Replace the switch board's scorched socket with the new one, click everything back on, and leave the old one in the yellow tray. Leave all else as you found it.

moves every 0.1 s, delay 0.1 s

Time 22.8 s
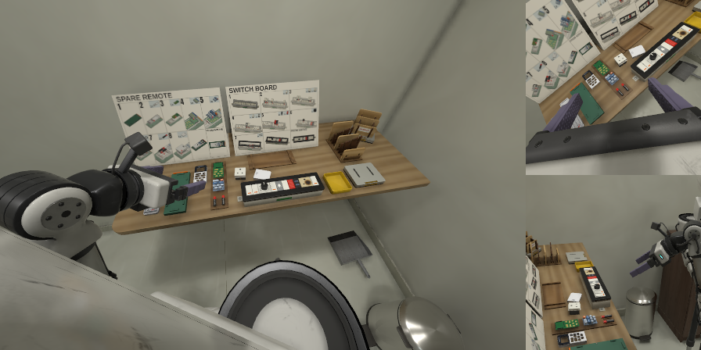C549 R449581323524565572593505464110e428627249

hold
R506502503500502500500e499499498
R515506506499505501500e498496495
R528511512498510502500e496493495
R539516517497515503500e494489498
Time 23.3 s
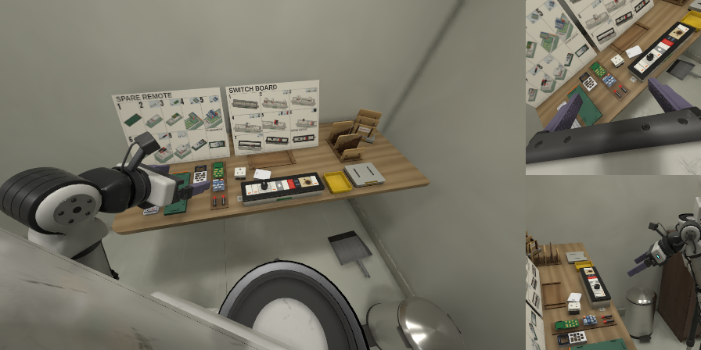C549 R455583325528567569591506458110e427626247

R548519520496518503500e491486502
R551520521496518504500e492488514
R551521521496519504500
R551521522496519503500
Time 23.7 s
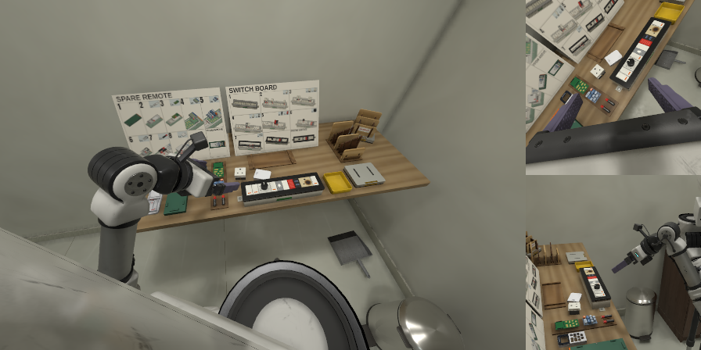C549 R475591334540572556577507436110e425621253

R551521521496519503500
R551520521496519503500
R550520521496518503500
R550520521496518504500
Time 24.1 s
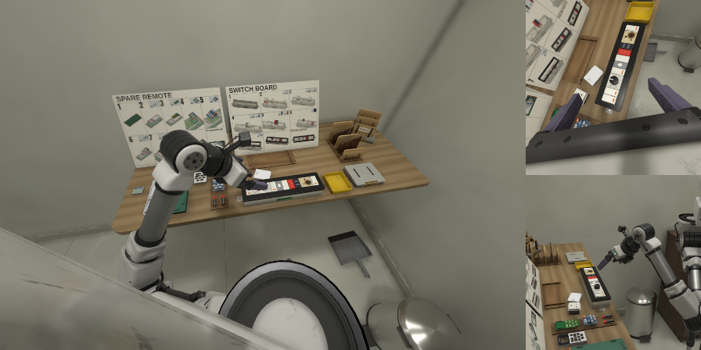C549 R495600342550577539556505418110e426619270

R550520520496519504500
R550520520496519503500
R548521520496518503500
R545522519497517503500
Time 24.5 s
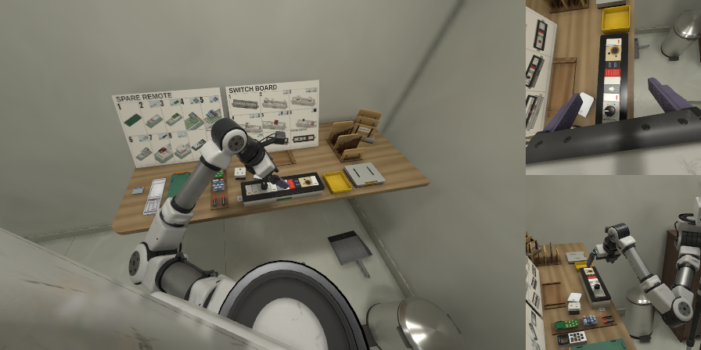C549 R518609351554582518530502404110e432616290

R536520516498514503500
R525518511498509502500
R513512506499505501500
hold
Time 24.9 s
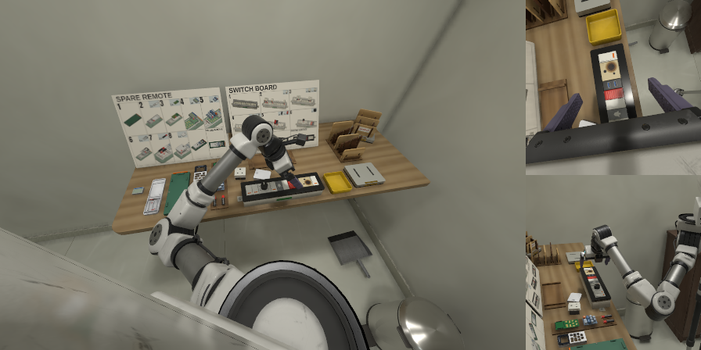C549 R527616355553584509518500402110e438615300

hold
hold
R500500500
hold
Re491489497
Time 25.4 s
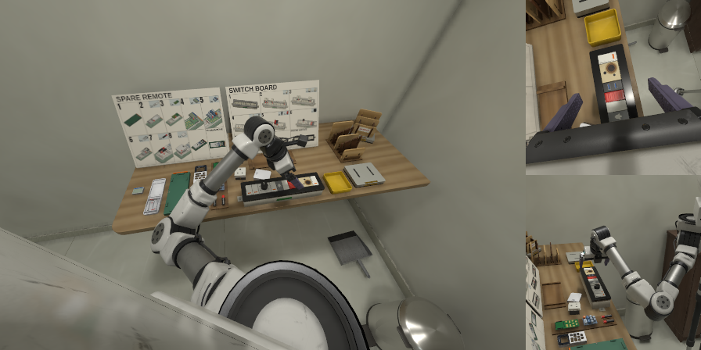C549 R527616355554584510518500402110e438615300

Re484475496
Re480467495
Re482466495
Re483466494
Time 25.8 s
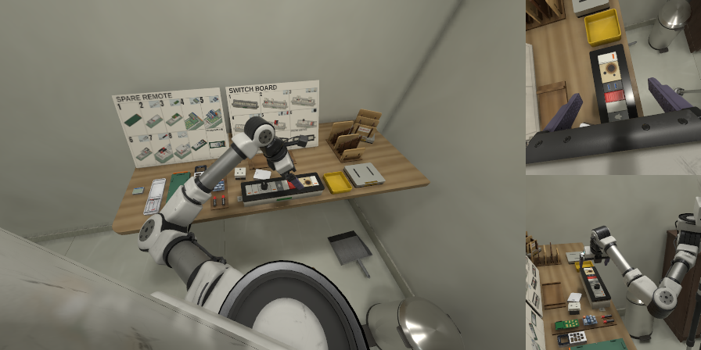C549 R527616355553584510518500402110e431604298

Re487469495
hold
hold
hold
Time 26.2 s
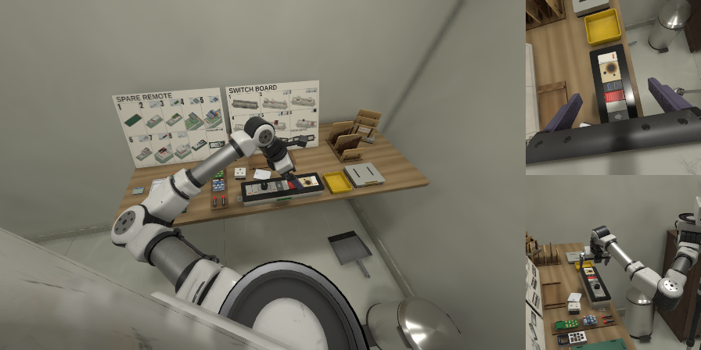C549 R527616355554584510518500402110e428596297

hold
R495506500500500500488
R489513501
R482522501
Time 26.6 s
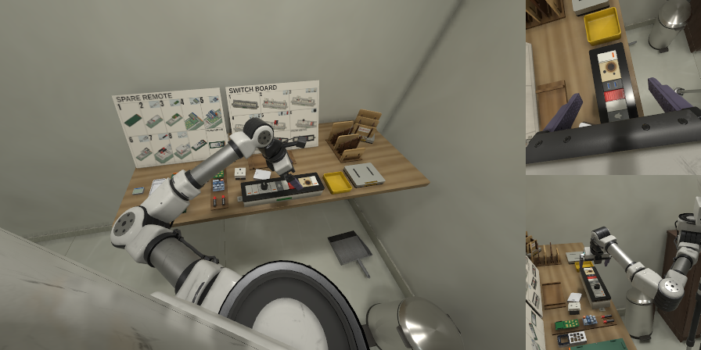C549 R524620355554584510518500402104e427598295

R479527500
R483530500
R489528500
R496522500
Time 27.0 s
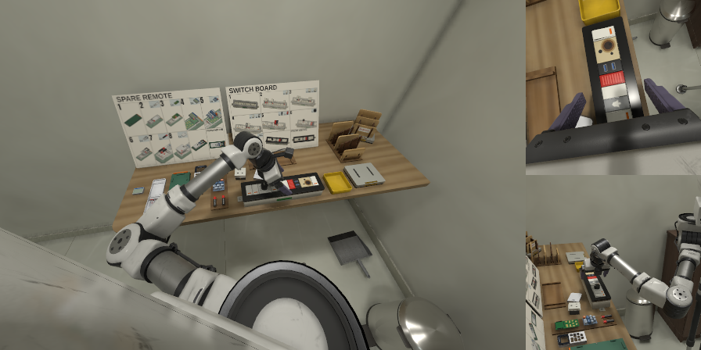C549 R518631355554584510518500402098e426604287

R498516500500500500500
R500509500
hold
hold
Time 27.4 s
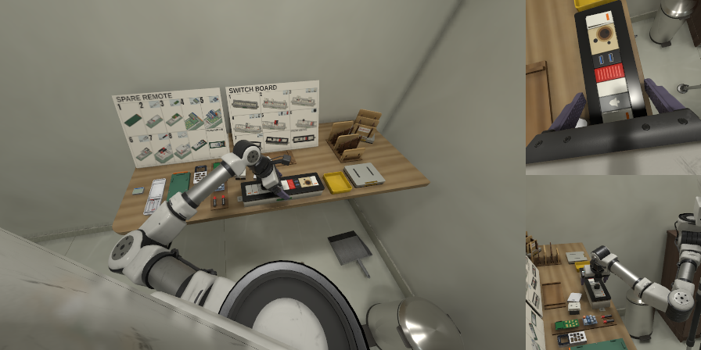C549 R518634355554583510518500402098e426607286

R500499500500500500472
hold
hold
hold
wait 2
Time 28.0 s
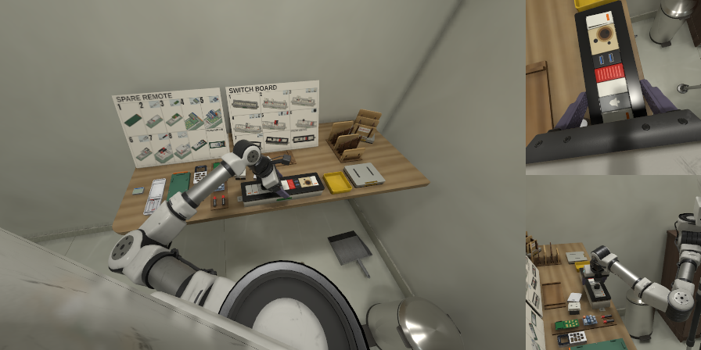C549 R518634355554583509518500402085e426607286

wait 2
R500496500
R500491500
R498483500
R493479499
R477485496498500498500
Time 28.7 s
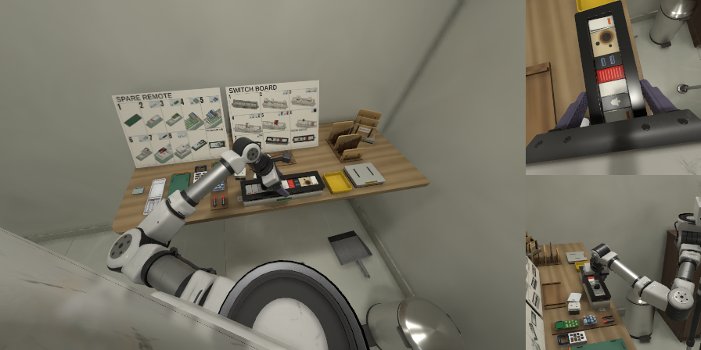C549 R518630355554583510518500402085e425604287

R460491493497500497500
R450497492496500496500
R451501491496500496500
R462508493496500497500
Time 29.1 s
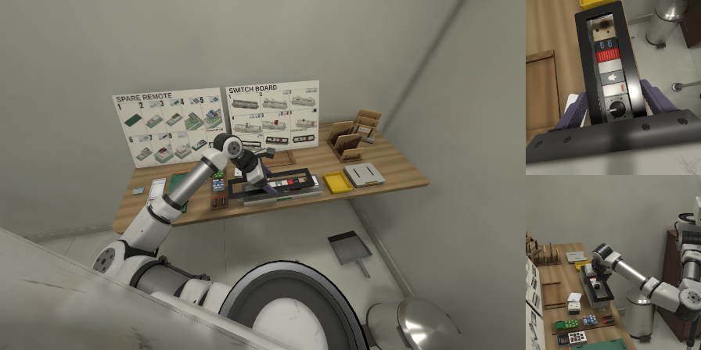C549 R502626353558581506518495402085e421605274

R476511496
R490508498499500499500
R496503500
hold
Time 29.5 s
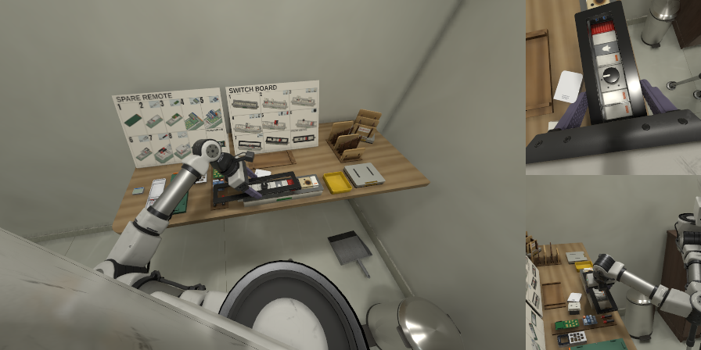C549 R493630351560580504518492402085e420607270

R500500500
hold
R500503500500500501500
R501506500
R501506499
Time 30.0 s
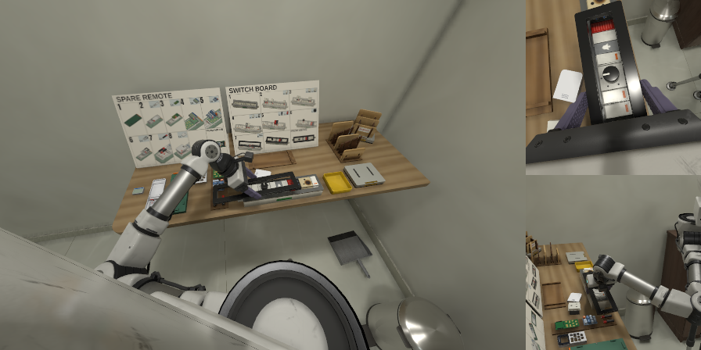C549 R493630351560580504518492402085e420607270

R501503498
R500502498503501500500
R500503500506501501500
R500505501506500501500
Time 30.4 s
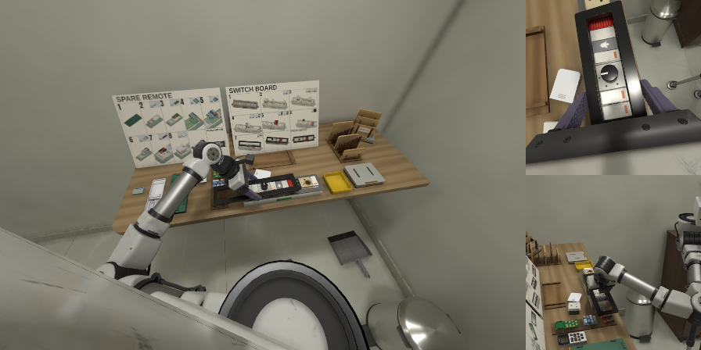C549 R493632350559580506517495402085e420609268

R500505500
R499503500502500500500
hold
hold
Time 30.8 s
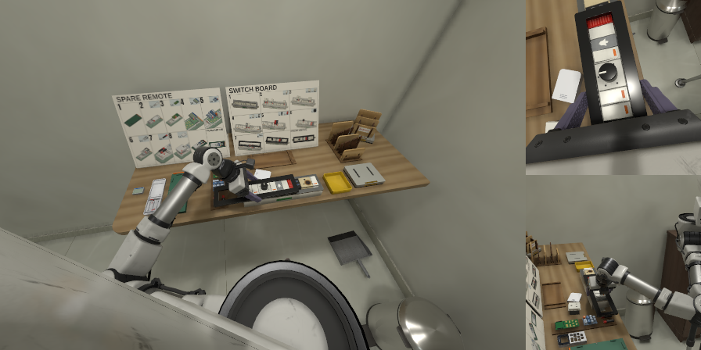C549 R493633351559580510517500401085e421610266

hold
R500501501500500500514
R500501501500500500511
hold
R500501500
hold
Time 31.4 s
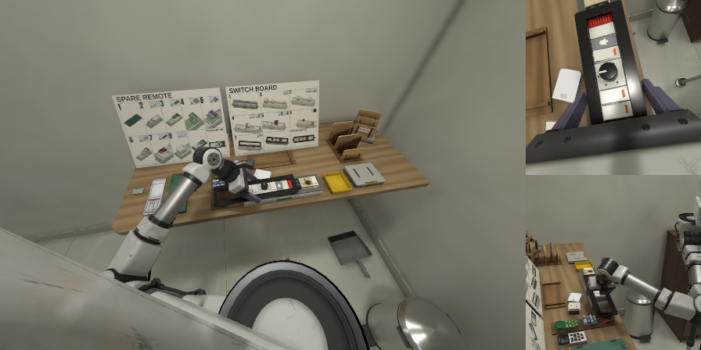C549 R493634351559580510517500401099e421610266

hold
hold
hold
R500489500
R503478501500500500462
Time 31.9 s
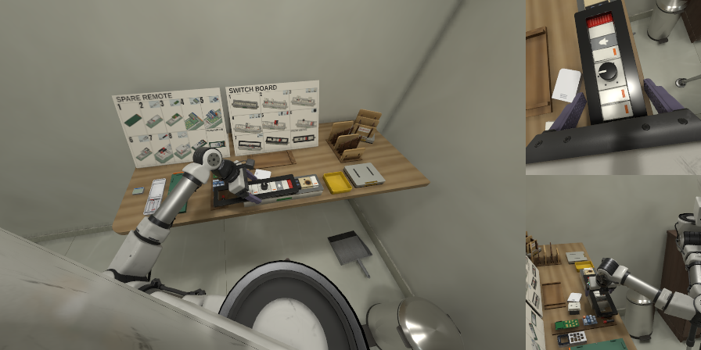C549 R493632351559580510517500401096e420609266

R517474503
R534478506500500501500
R548486508
R555493510
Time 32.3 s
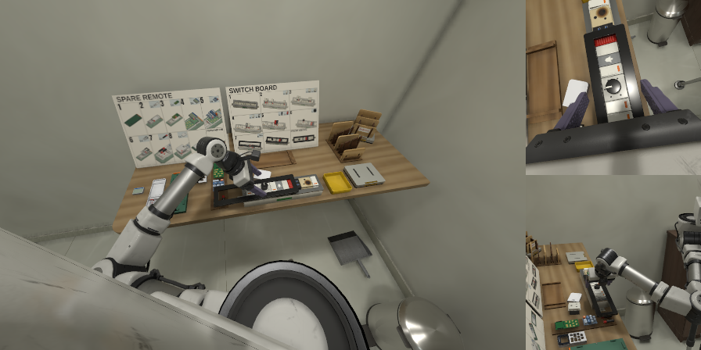C549 R505624353558581510517500401065e421603277

R557497510500500500500e516496544
R557498510500500501500e519495546
R556498510
R553500510
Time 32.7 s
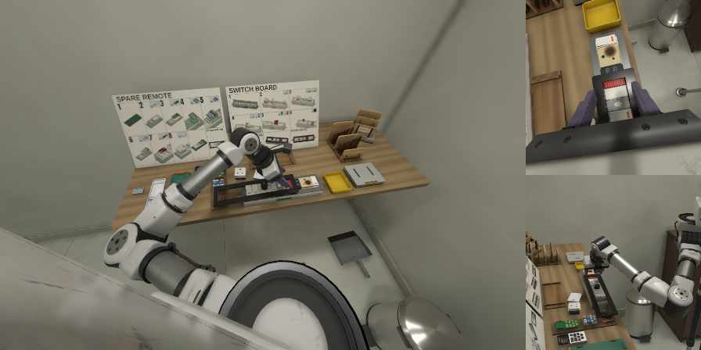C549 R528622357557582510517500401058e428600296

R541502507
R528505505500500500500
R513504503
hold
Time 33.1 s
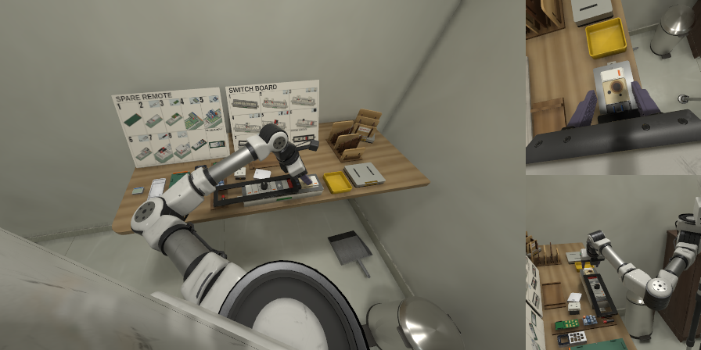C549 R540623359556582509517500401058e435599305

R500500500
hold
R500502500
R500510500
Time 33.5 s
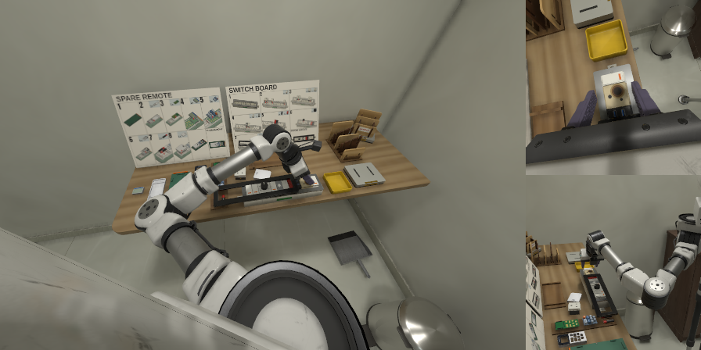C549 R541624359556582510517500401058e435599305

R500518500
R500520500
R500518500
R500510500
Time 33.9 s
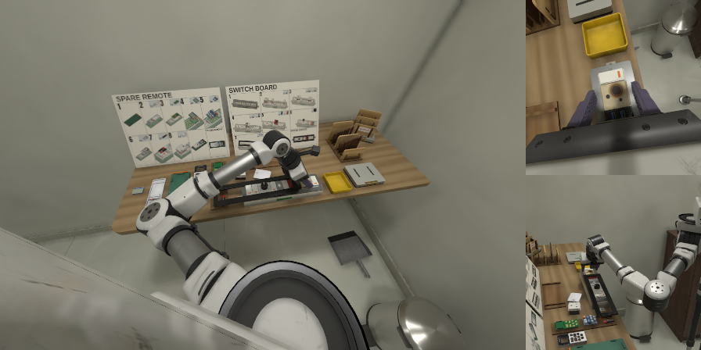C549 R541630359556582510517500401058e435603304

R500504500
hold
R500500500500500500470
hold
hold
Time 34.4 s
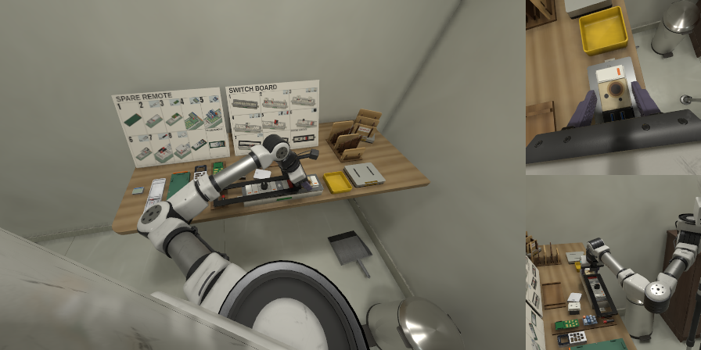C549 R541632359556582510517500401058e435603303

hold
hold
hold
hold
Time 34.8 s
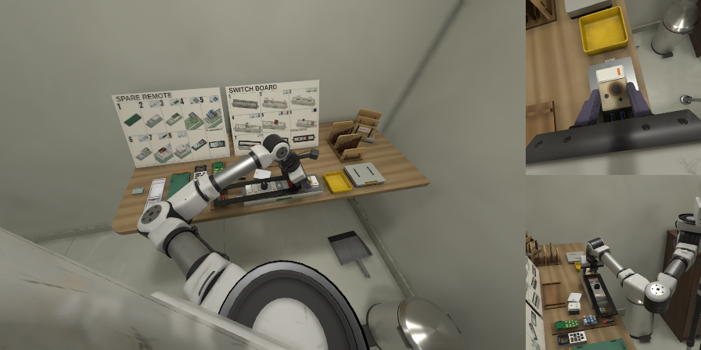C549 R541632359556582510517500401044e435603303

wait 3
R500497500
R500493500
R500485500
R500480499
R500481500
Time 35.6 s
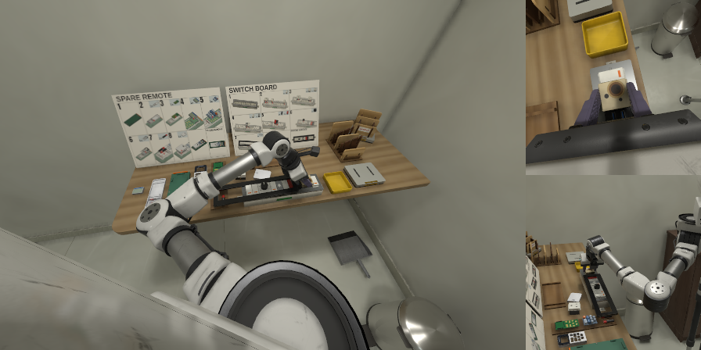C549 R541626359556582510517500401044e435601305

R500483500
R500490500
R500496500
hold
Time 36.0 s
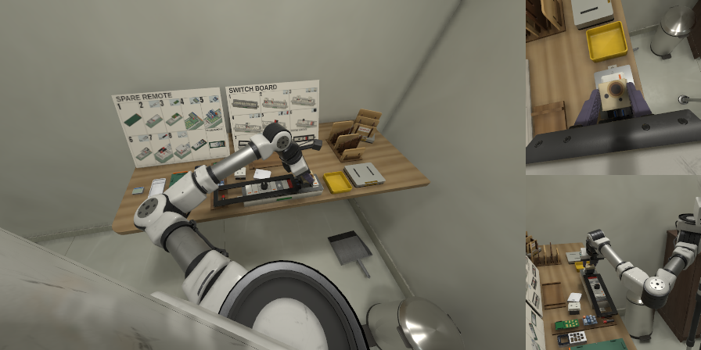C549 R541623359556582510517500401044e435598306

hold
R508495502500498500500
R517491504500495500500
R531491506501492500500
R542494508501489499500
R550496510500488499500e534491534
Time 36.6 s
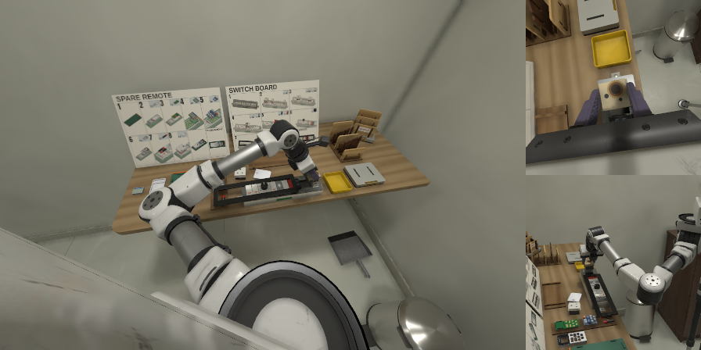C549 R550620361555582514525500403044e441594314

R551499510500487500500e538493534
R549504510500487500500
R544510509501488499500
R531514506500492499500
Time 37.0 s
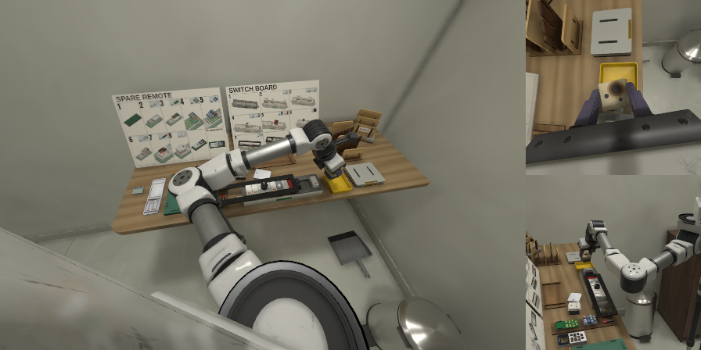C549 R572621365551582525543500410044e457592327

R517515503500495500500
R505511501500498500500
R501504500
hold
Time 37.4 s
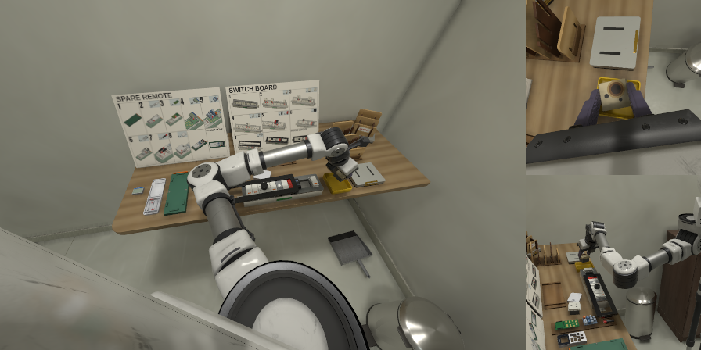C549 R576625366551582527547500412044e460594328

R500500500
R500501500
R498507501
R497514501500501500500
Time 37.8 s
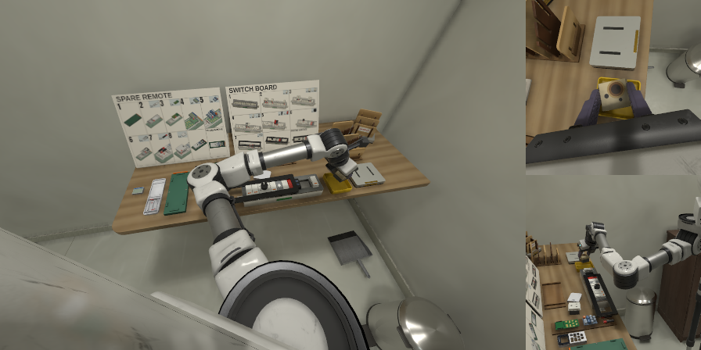C549 R576626366551582527547500412044e460594328

R497521500
R499522500
R499518500
R499512500
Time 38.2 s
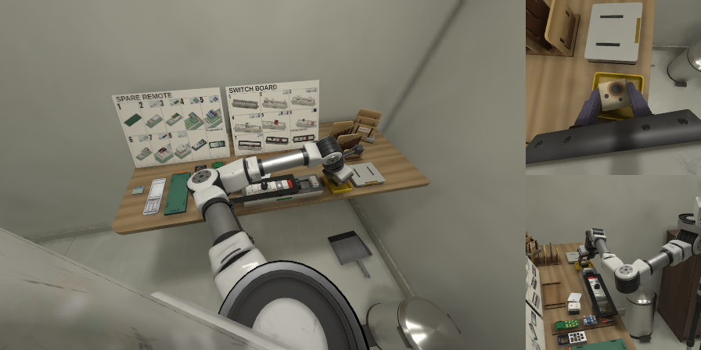C549 R575635366551582527546500411044e459598326

R500507500
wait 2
R500502500500500500514
R500502500500500500511
hold
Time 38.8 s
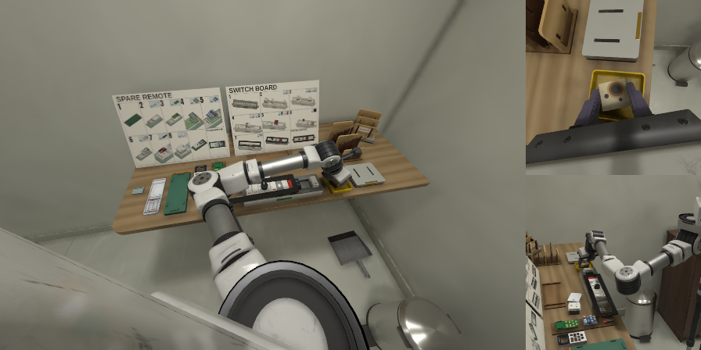C549 R575636366551582527546500411044e459599326

hold
hold
hold
hold
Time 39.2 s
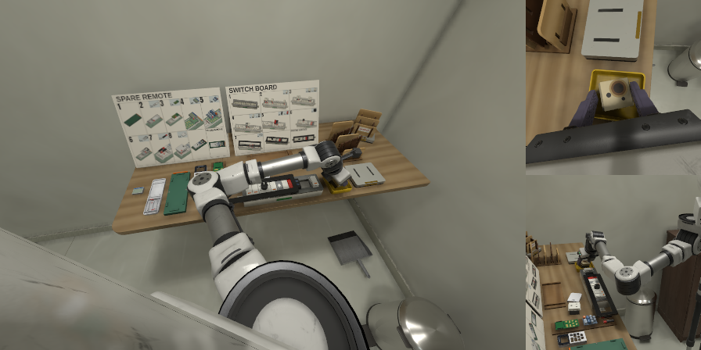C549 R575636366551582527546500411055e459599326

hold
R500490500
R497479501500501500513
R485473502500502500500
R470474503500504500500
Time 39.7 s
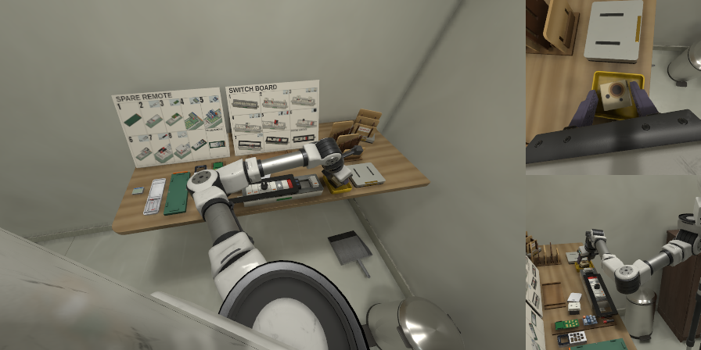C549 R574631366551582526546500411055e457596326

R457482504500505501500
R450490505500506501500
R446496506500507500500
R446497506500507500500
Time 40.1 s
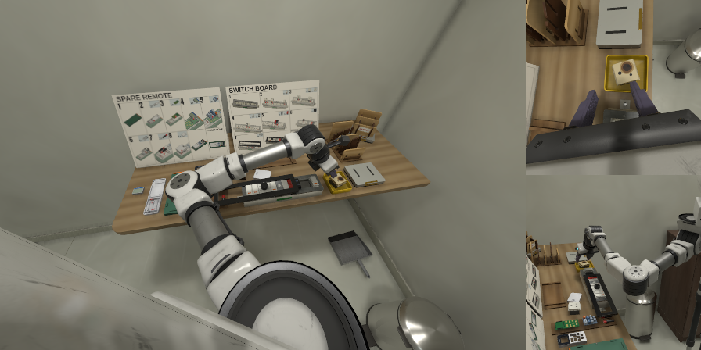C549 R557624368552582523539500408055e444594316

R446498506500507500500
R446499506499507500500e476507471
R445500506499507500500e479506472
R446499506500507501500e482505474
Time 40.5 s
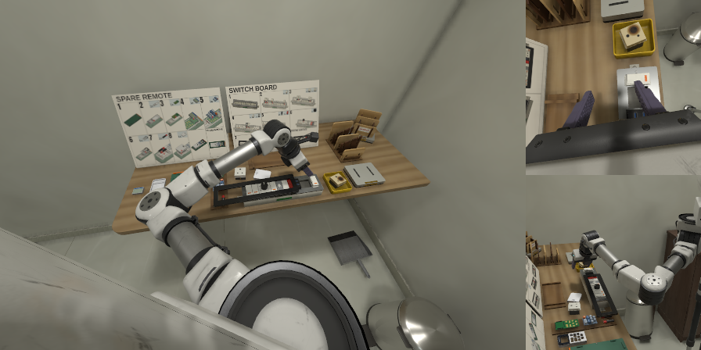C549 R532623371555582516528500404068e433596304

R446498505500507501500
R446499505500507501500
R446499506500507500500
R446499506500507500500
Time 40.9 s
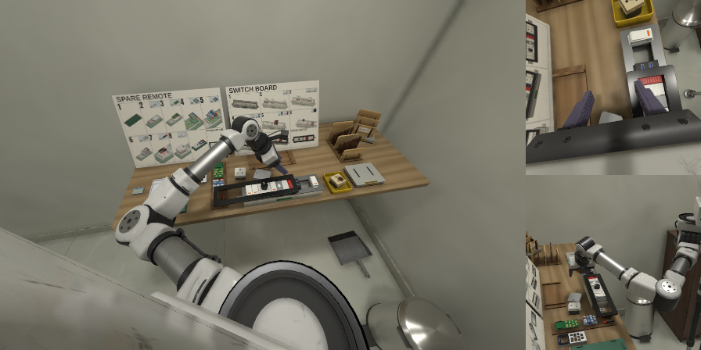C549 R512623373556582512520501402068e427598295

R446499506499507501500
R446498506500507501500
R448500505500506501500
R451503504500506500500
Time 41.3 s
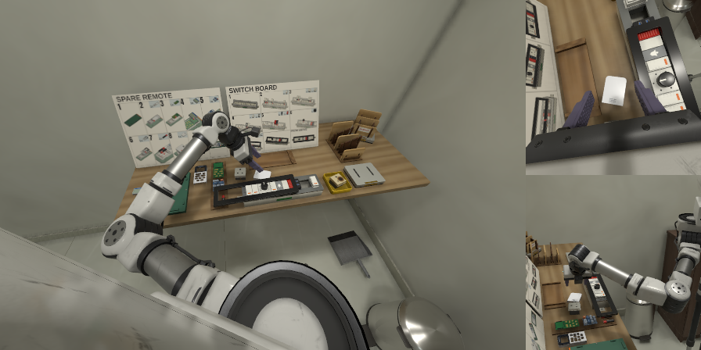C549 R490622376557582506510501400068e424596290

R463506504499505500500
R476507503
R489506501500501501500
R496503500
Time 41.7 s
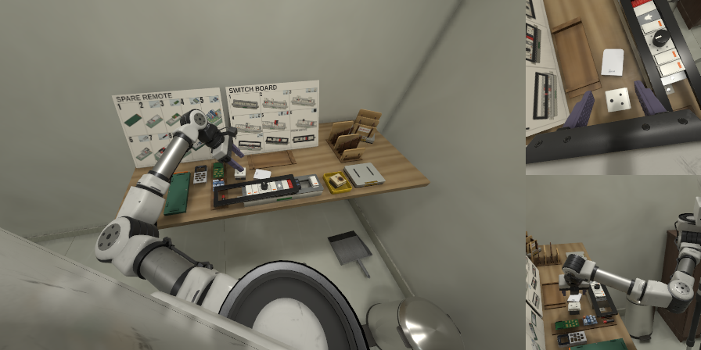C549 R477625377557582502504500400068e424596289

hold
hold
R500507500500500500489
R499515500500501500500
R499523500
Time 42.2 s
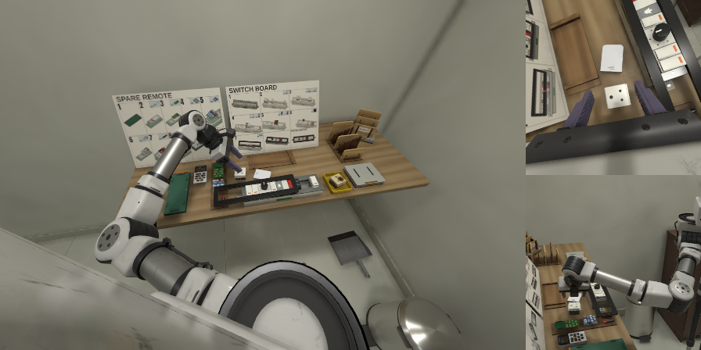C549 R476627377557582503504500400068e424598289

R499525500
R500521500
R500515500
R500508500
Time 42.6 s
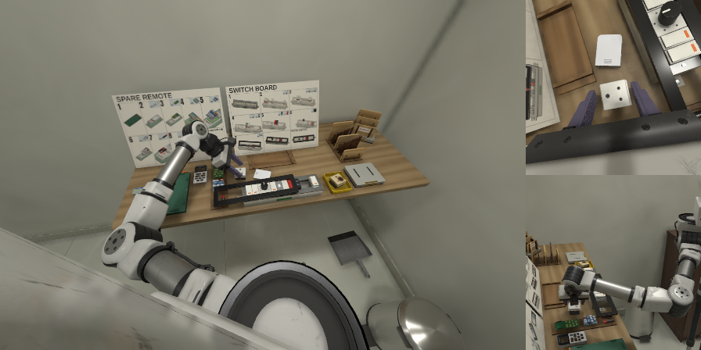C549 R476636377557582502503500400057e425602288

hold
hold
R500500500500501500472
hold
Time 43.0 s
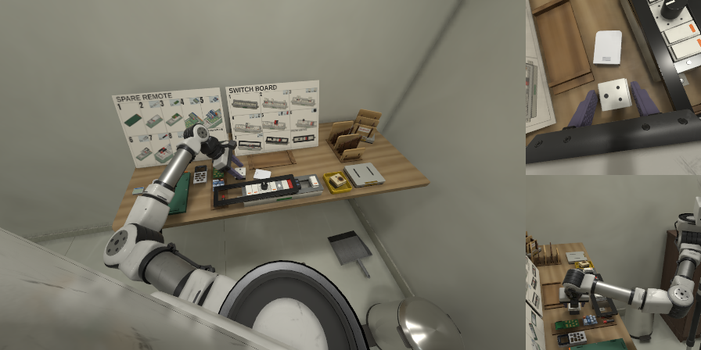C549 R476637377557582502503500400057e425602288

hold
hold
hold
R500500500
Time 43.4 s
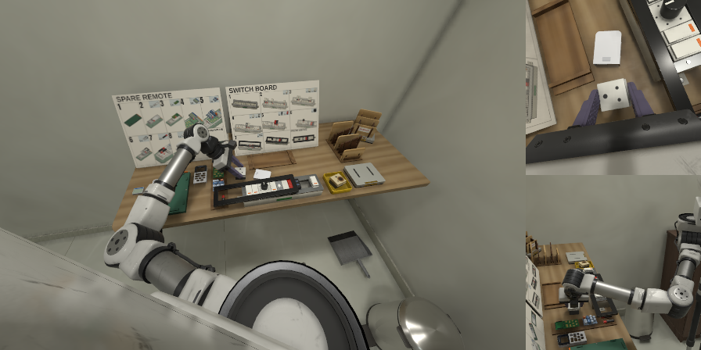C549 R476637377557582502502500400044e425602288

hold
hold
R500489500
R502477500500499500500
R512468497
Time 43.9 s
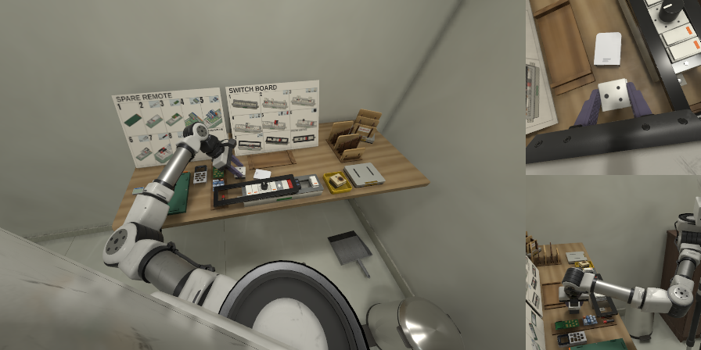C549 R476633377557582502503500400044e425600289

R525467493500499500500
R539473490500498500500
R549480487500497500500
R555486485500497499500
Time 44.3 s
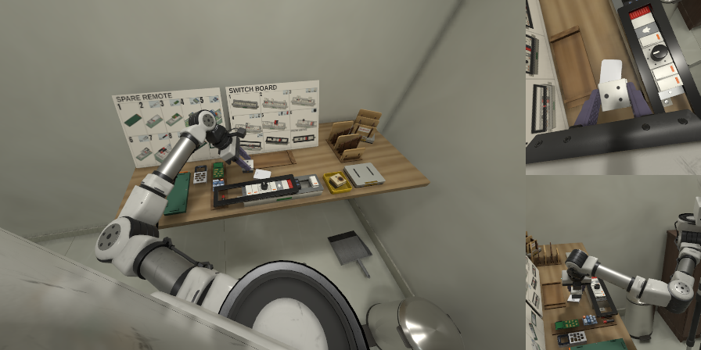C549 R490622373556583503506500400044e424596290

R556487485500496499500
R556488485500496499500
R556489485500497500500
R557492485500497500500e511497520
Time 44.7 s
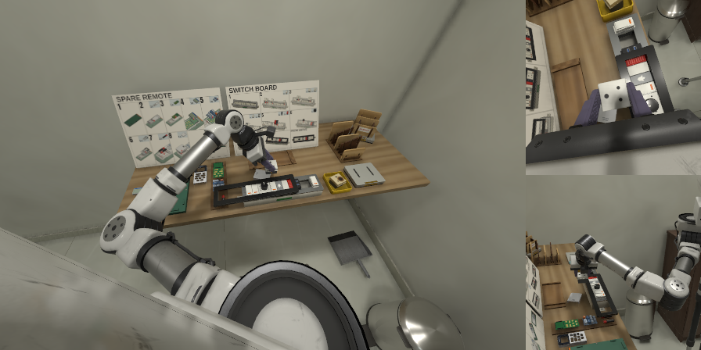C549 R516616366556583507511500401044e426594295

R556497485500497499500
R554505486500497499500
R549512487500497499500
R537516490500497500500
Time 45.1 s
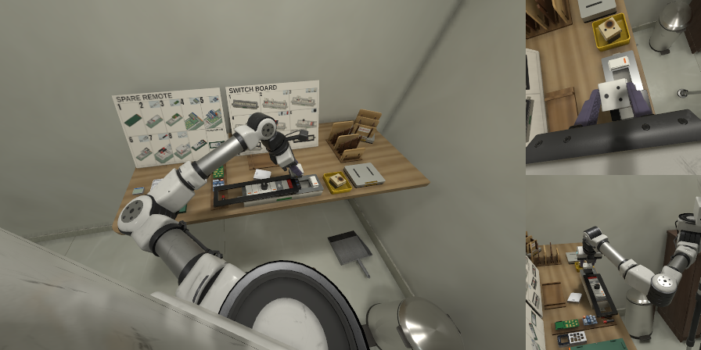C549 R535618361556582509516500401044e432594304

R522517494
R510511497
hold
hold
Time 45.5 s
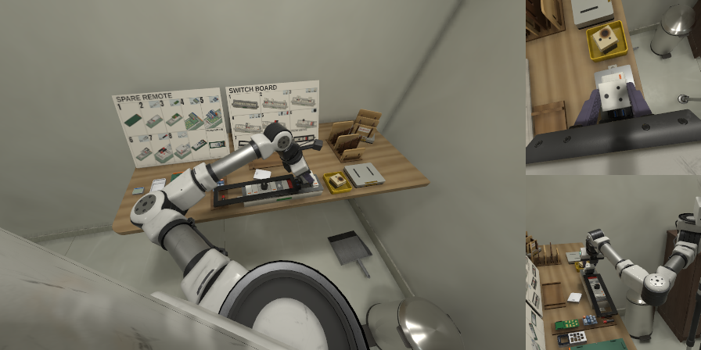C549 R541623359556583510517500401044e434595306

hold
R499506501500500499500
R499512501
R500515500
R500514500
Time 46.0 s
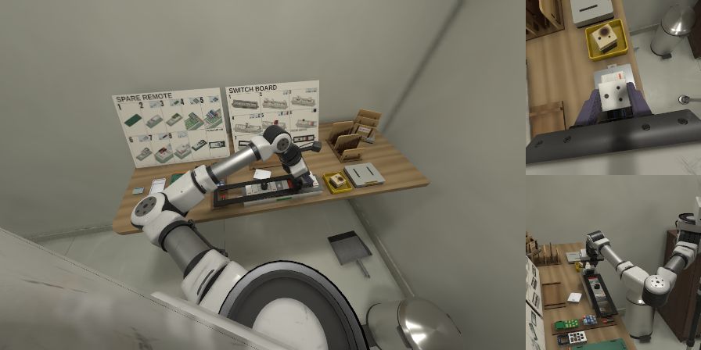C549 R541627359556582510517500401044e434598305

R500514500
R500515500
R500513500
R500510500
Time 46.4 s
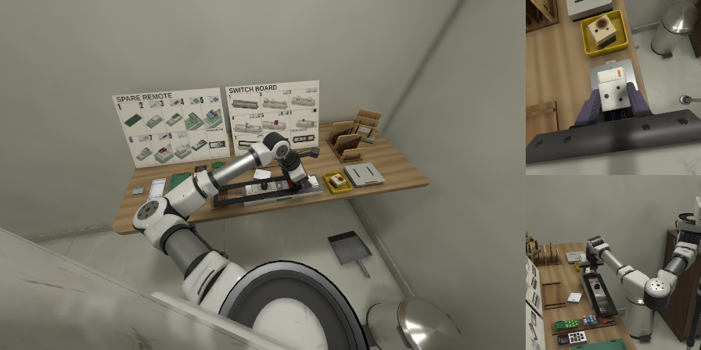C549 R541632359556582510517500401044e434601304

R500506500
hold
hold
R500502500501500501500
R500499500
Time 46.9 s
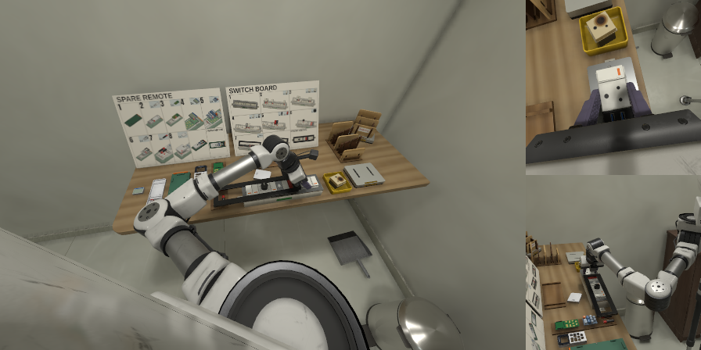C549 R541633359557582509517499401044e434601304

R500498500
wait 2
R500498500501500500514
R500498500501500500511
hold
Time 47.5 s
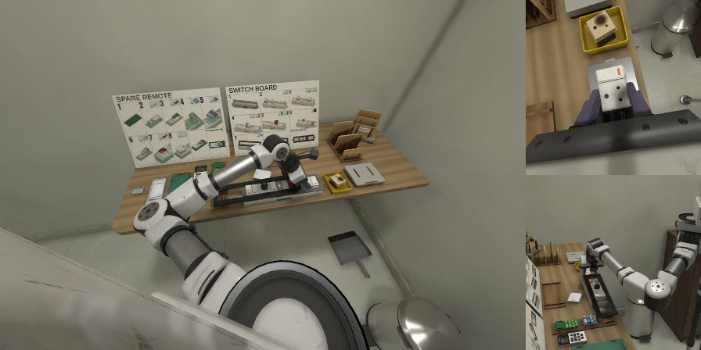C549 R541632359557582509517500401048e434601304

hold
hold
hold
hold
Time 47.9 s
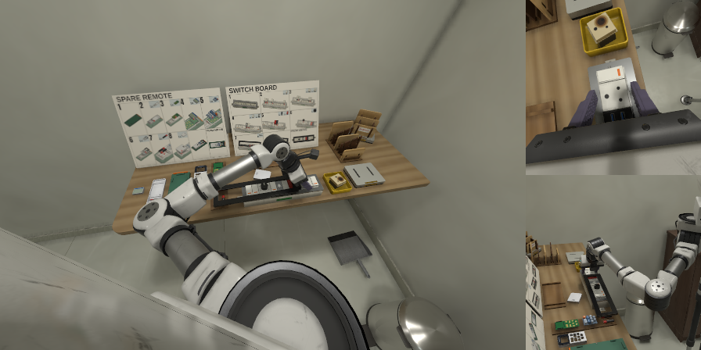C549 R541632359557582510517500401055e434600304

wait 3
R499491500500500500540
R496481499500500500540
R482476497500500500540
R466477494500500500540
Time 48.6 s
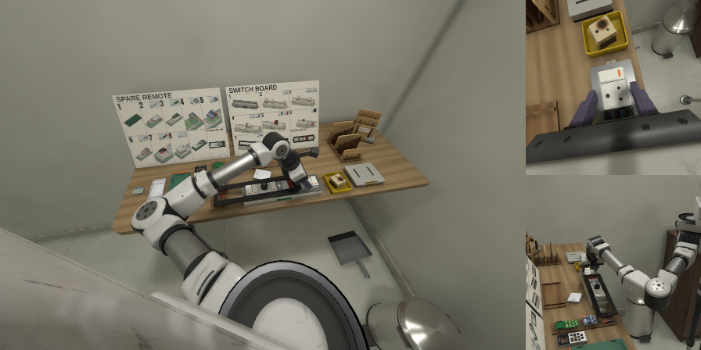C549 R540627359557582510517500401055e432597303

R454480492500500499540
R451482491500500499528
R450484491e481502463
R449485491
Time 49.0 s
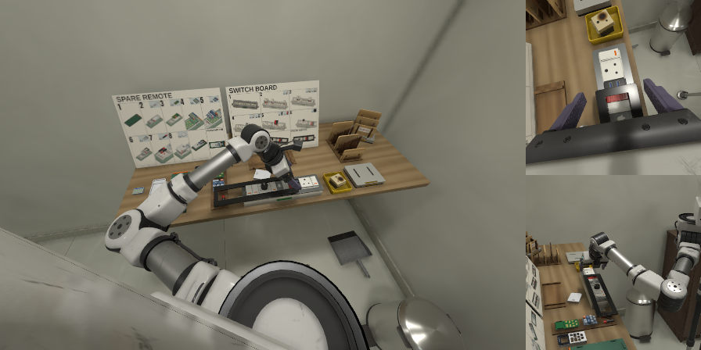C549 R519618355557581511517500402104e423596288

R450487491500500499500
R454490492
R465496494
R476501496
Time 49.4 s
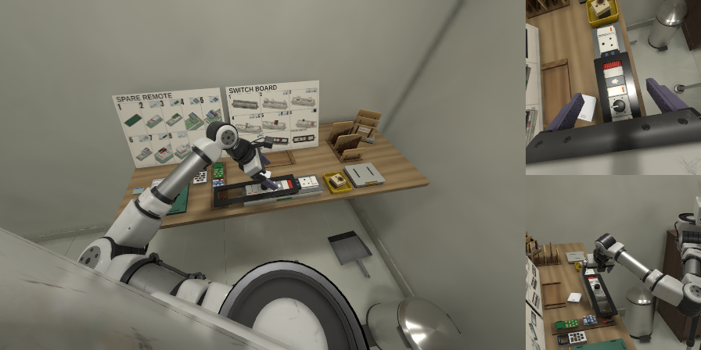C549 R502614352558580511518501402104e419597275

R488503498
hold
hold
hold
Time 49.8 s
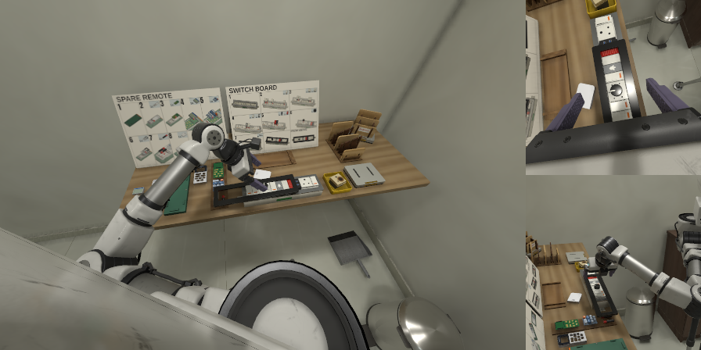C549 R498615351558581511517500402104e418598273

R497507500500500500494
R494515499
R490525498500501500500
R489530498500501500505
R491531499
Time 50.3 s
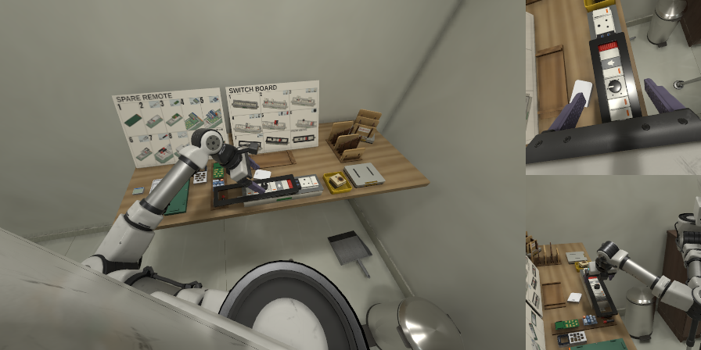C549 R495622351558581510517500401098e419603269

R496528499
R498521499
R499515500
R500508500
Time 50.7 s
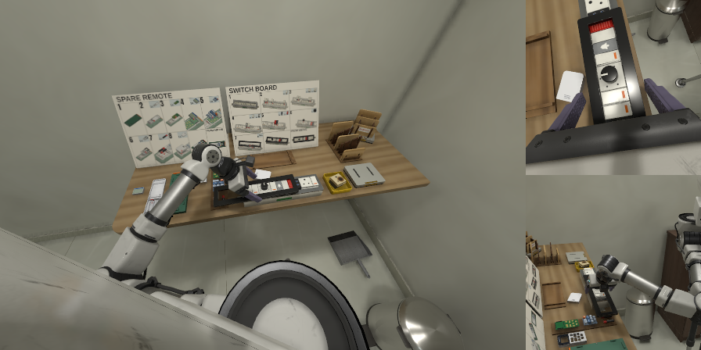C549 R493633351559580510517500401098e420608266

hold
R500500500
R500500500499500500472
R500500500
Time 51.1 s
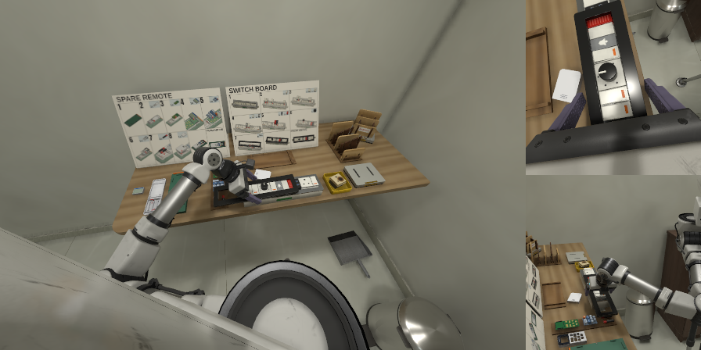C549 R493634351559580510517500401098e420608266

hold
hold
hold
hold
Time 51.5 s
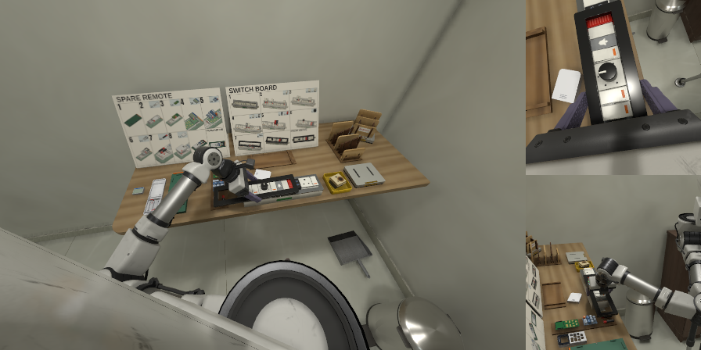C549 R493634351559580509517499401085e420608266

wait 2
R500493500
R501486501
R510482502
R521482504498500501500
R534489506496500502500
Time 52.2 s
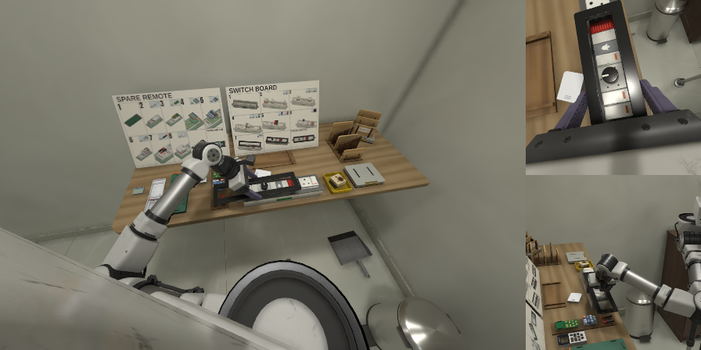C549 R496628351558581509517499401085e420604271

R543496508496500502500
R545501509496500502500
R541502508496500502500
R529506506
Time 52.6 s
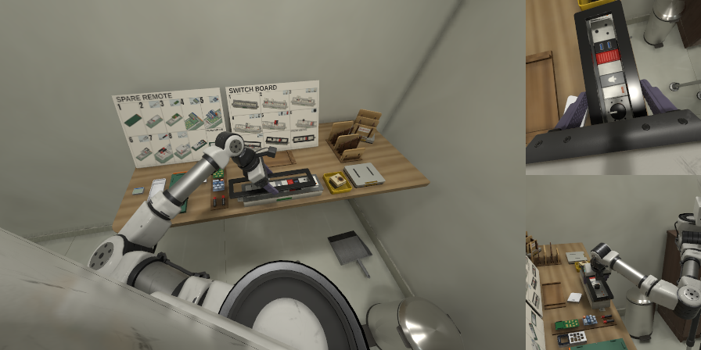C549 R512627354555583504517494402085e424599287

R516510503499500501500
R506507501
R502503500
hold
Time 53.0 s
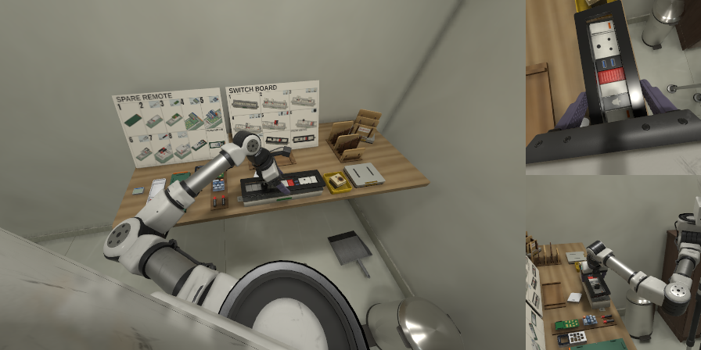C549 R518630355554584502517492402085e425600290

R500500500
hold
R500503500
R500506500499500500500
R500507500
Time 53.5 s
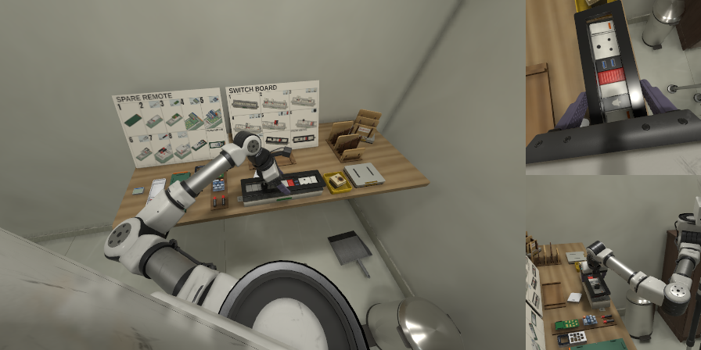C549 R519631355554584502517492402085e426600290

R500505499
R499503499
R499501498501500500500
R499502499503500500500
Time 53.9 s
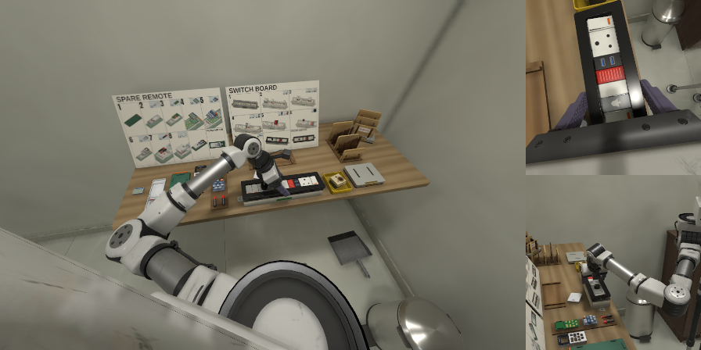C549 R518632355554584502517492402085e426601290

R500504499506500500500
R500505500506500500500
R500505500504500500500
R500505501
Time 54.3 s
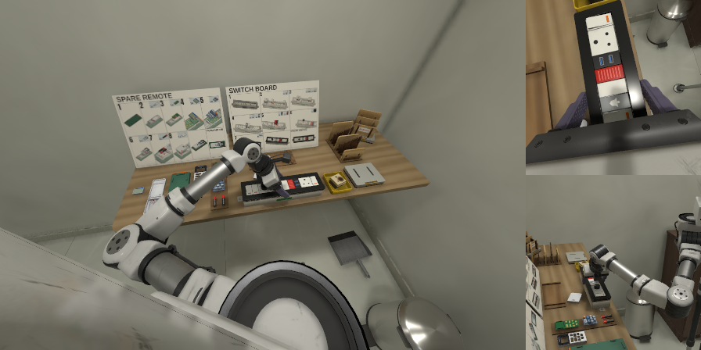C549 R518634355554584508517499401085e425603287

R500506501
hold
hold
R500501500
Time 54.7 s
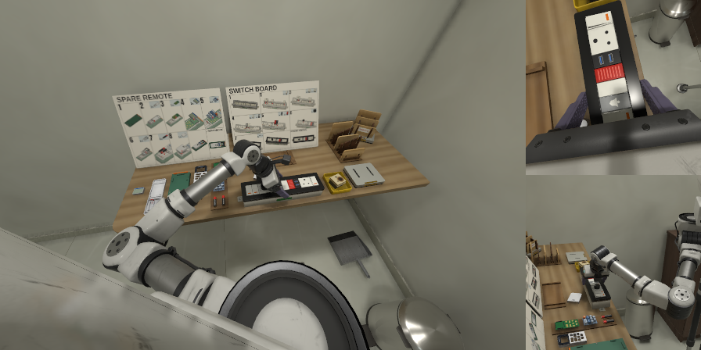C549 R518634355554584509517499401085e425603287

R500498500
R500497500
hold
hold
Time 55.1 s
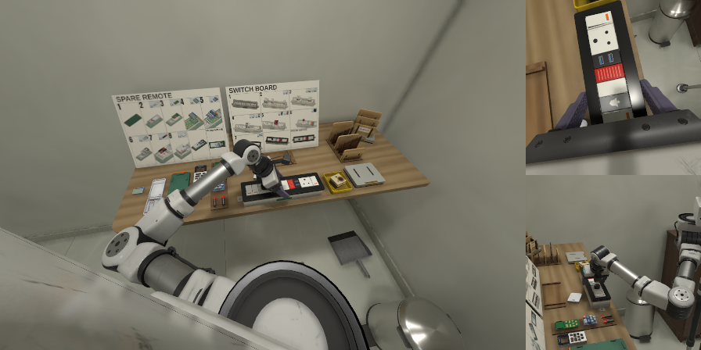C549 R518634355554584509517499401085e425603286

R500497500500500500515
hold
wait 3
R500500500
R500496500e501501502
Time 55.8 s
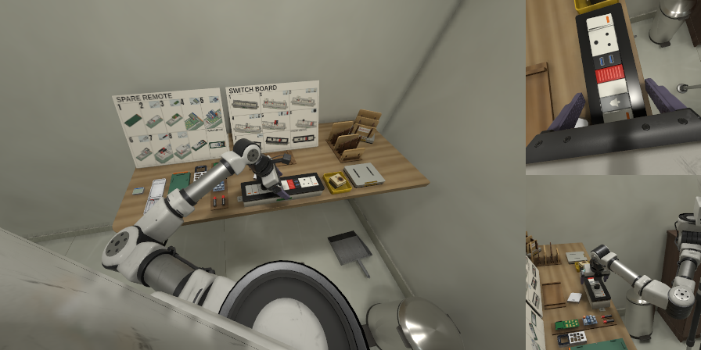C549 R518634355554583509517500401100e425603287

R500487500
R501474497500498500510
R501463493500494500500
R502461488500489500500
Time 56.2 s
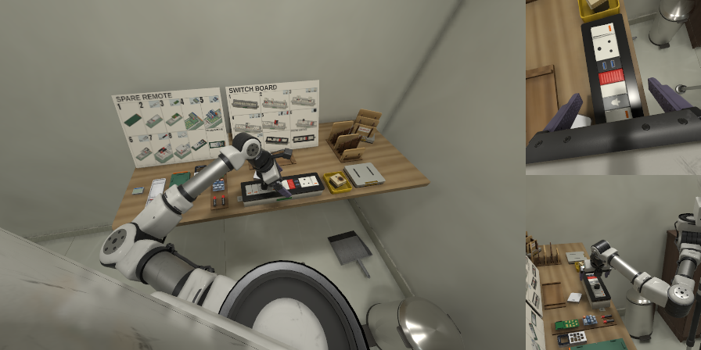C549 R519622353554584512522499403110e424598288

R503465483500485500500
R504471480500483499500
R503475479500483499500
R503478481500484500500
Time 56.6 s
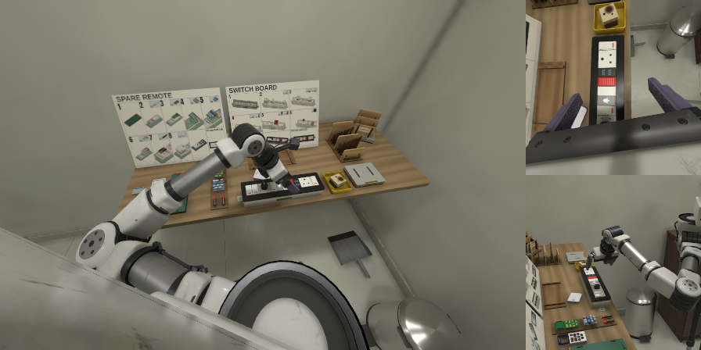C549 R520611346550583523542499409110e420590284

R503482485500487500500
R502489490500491499500
R501496495
R500499499
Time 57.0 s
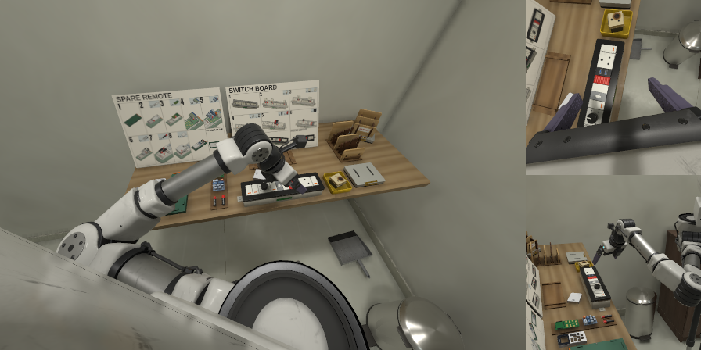C549 R520606342547583530554499416110e419586282

hold
hold
hold
hold
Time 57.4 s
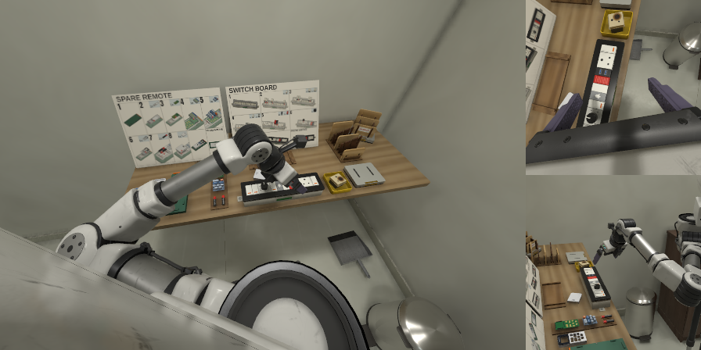C549 R520606342547583530554499416110e419586282

hold
hold
hold
hold
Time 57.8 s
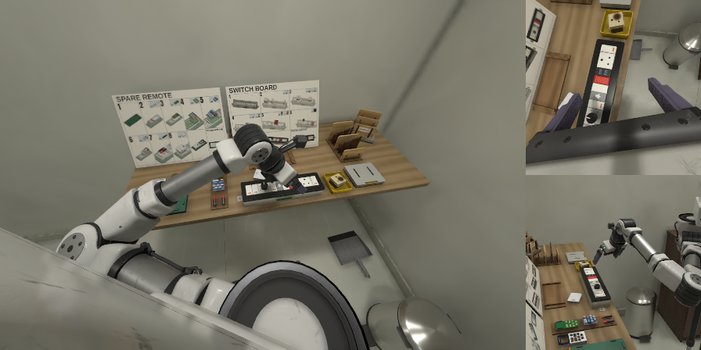C549 R520606342547583530554499416110e419586282

done
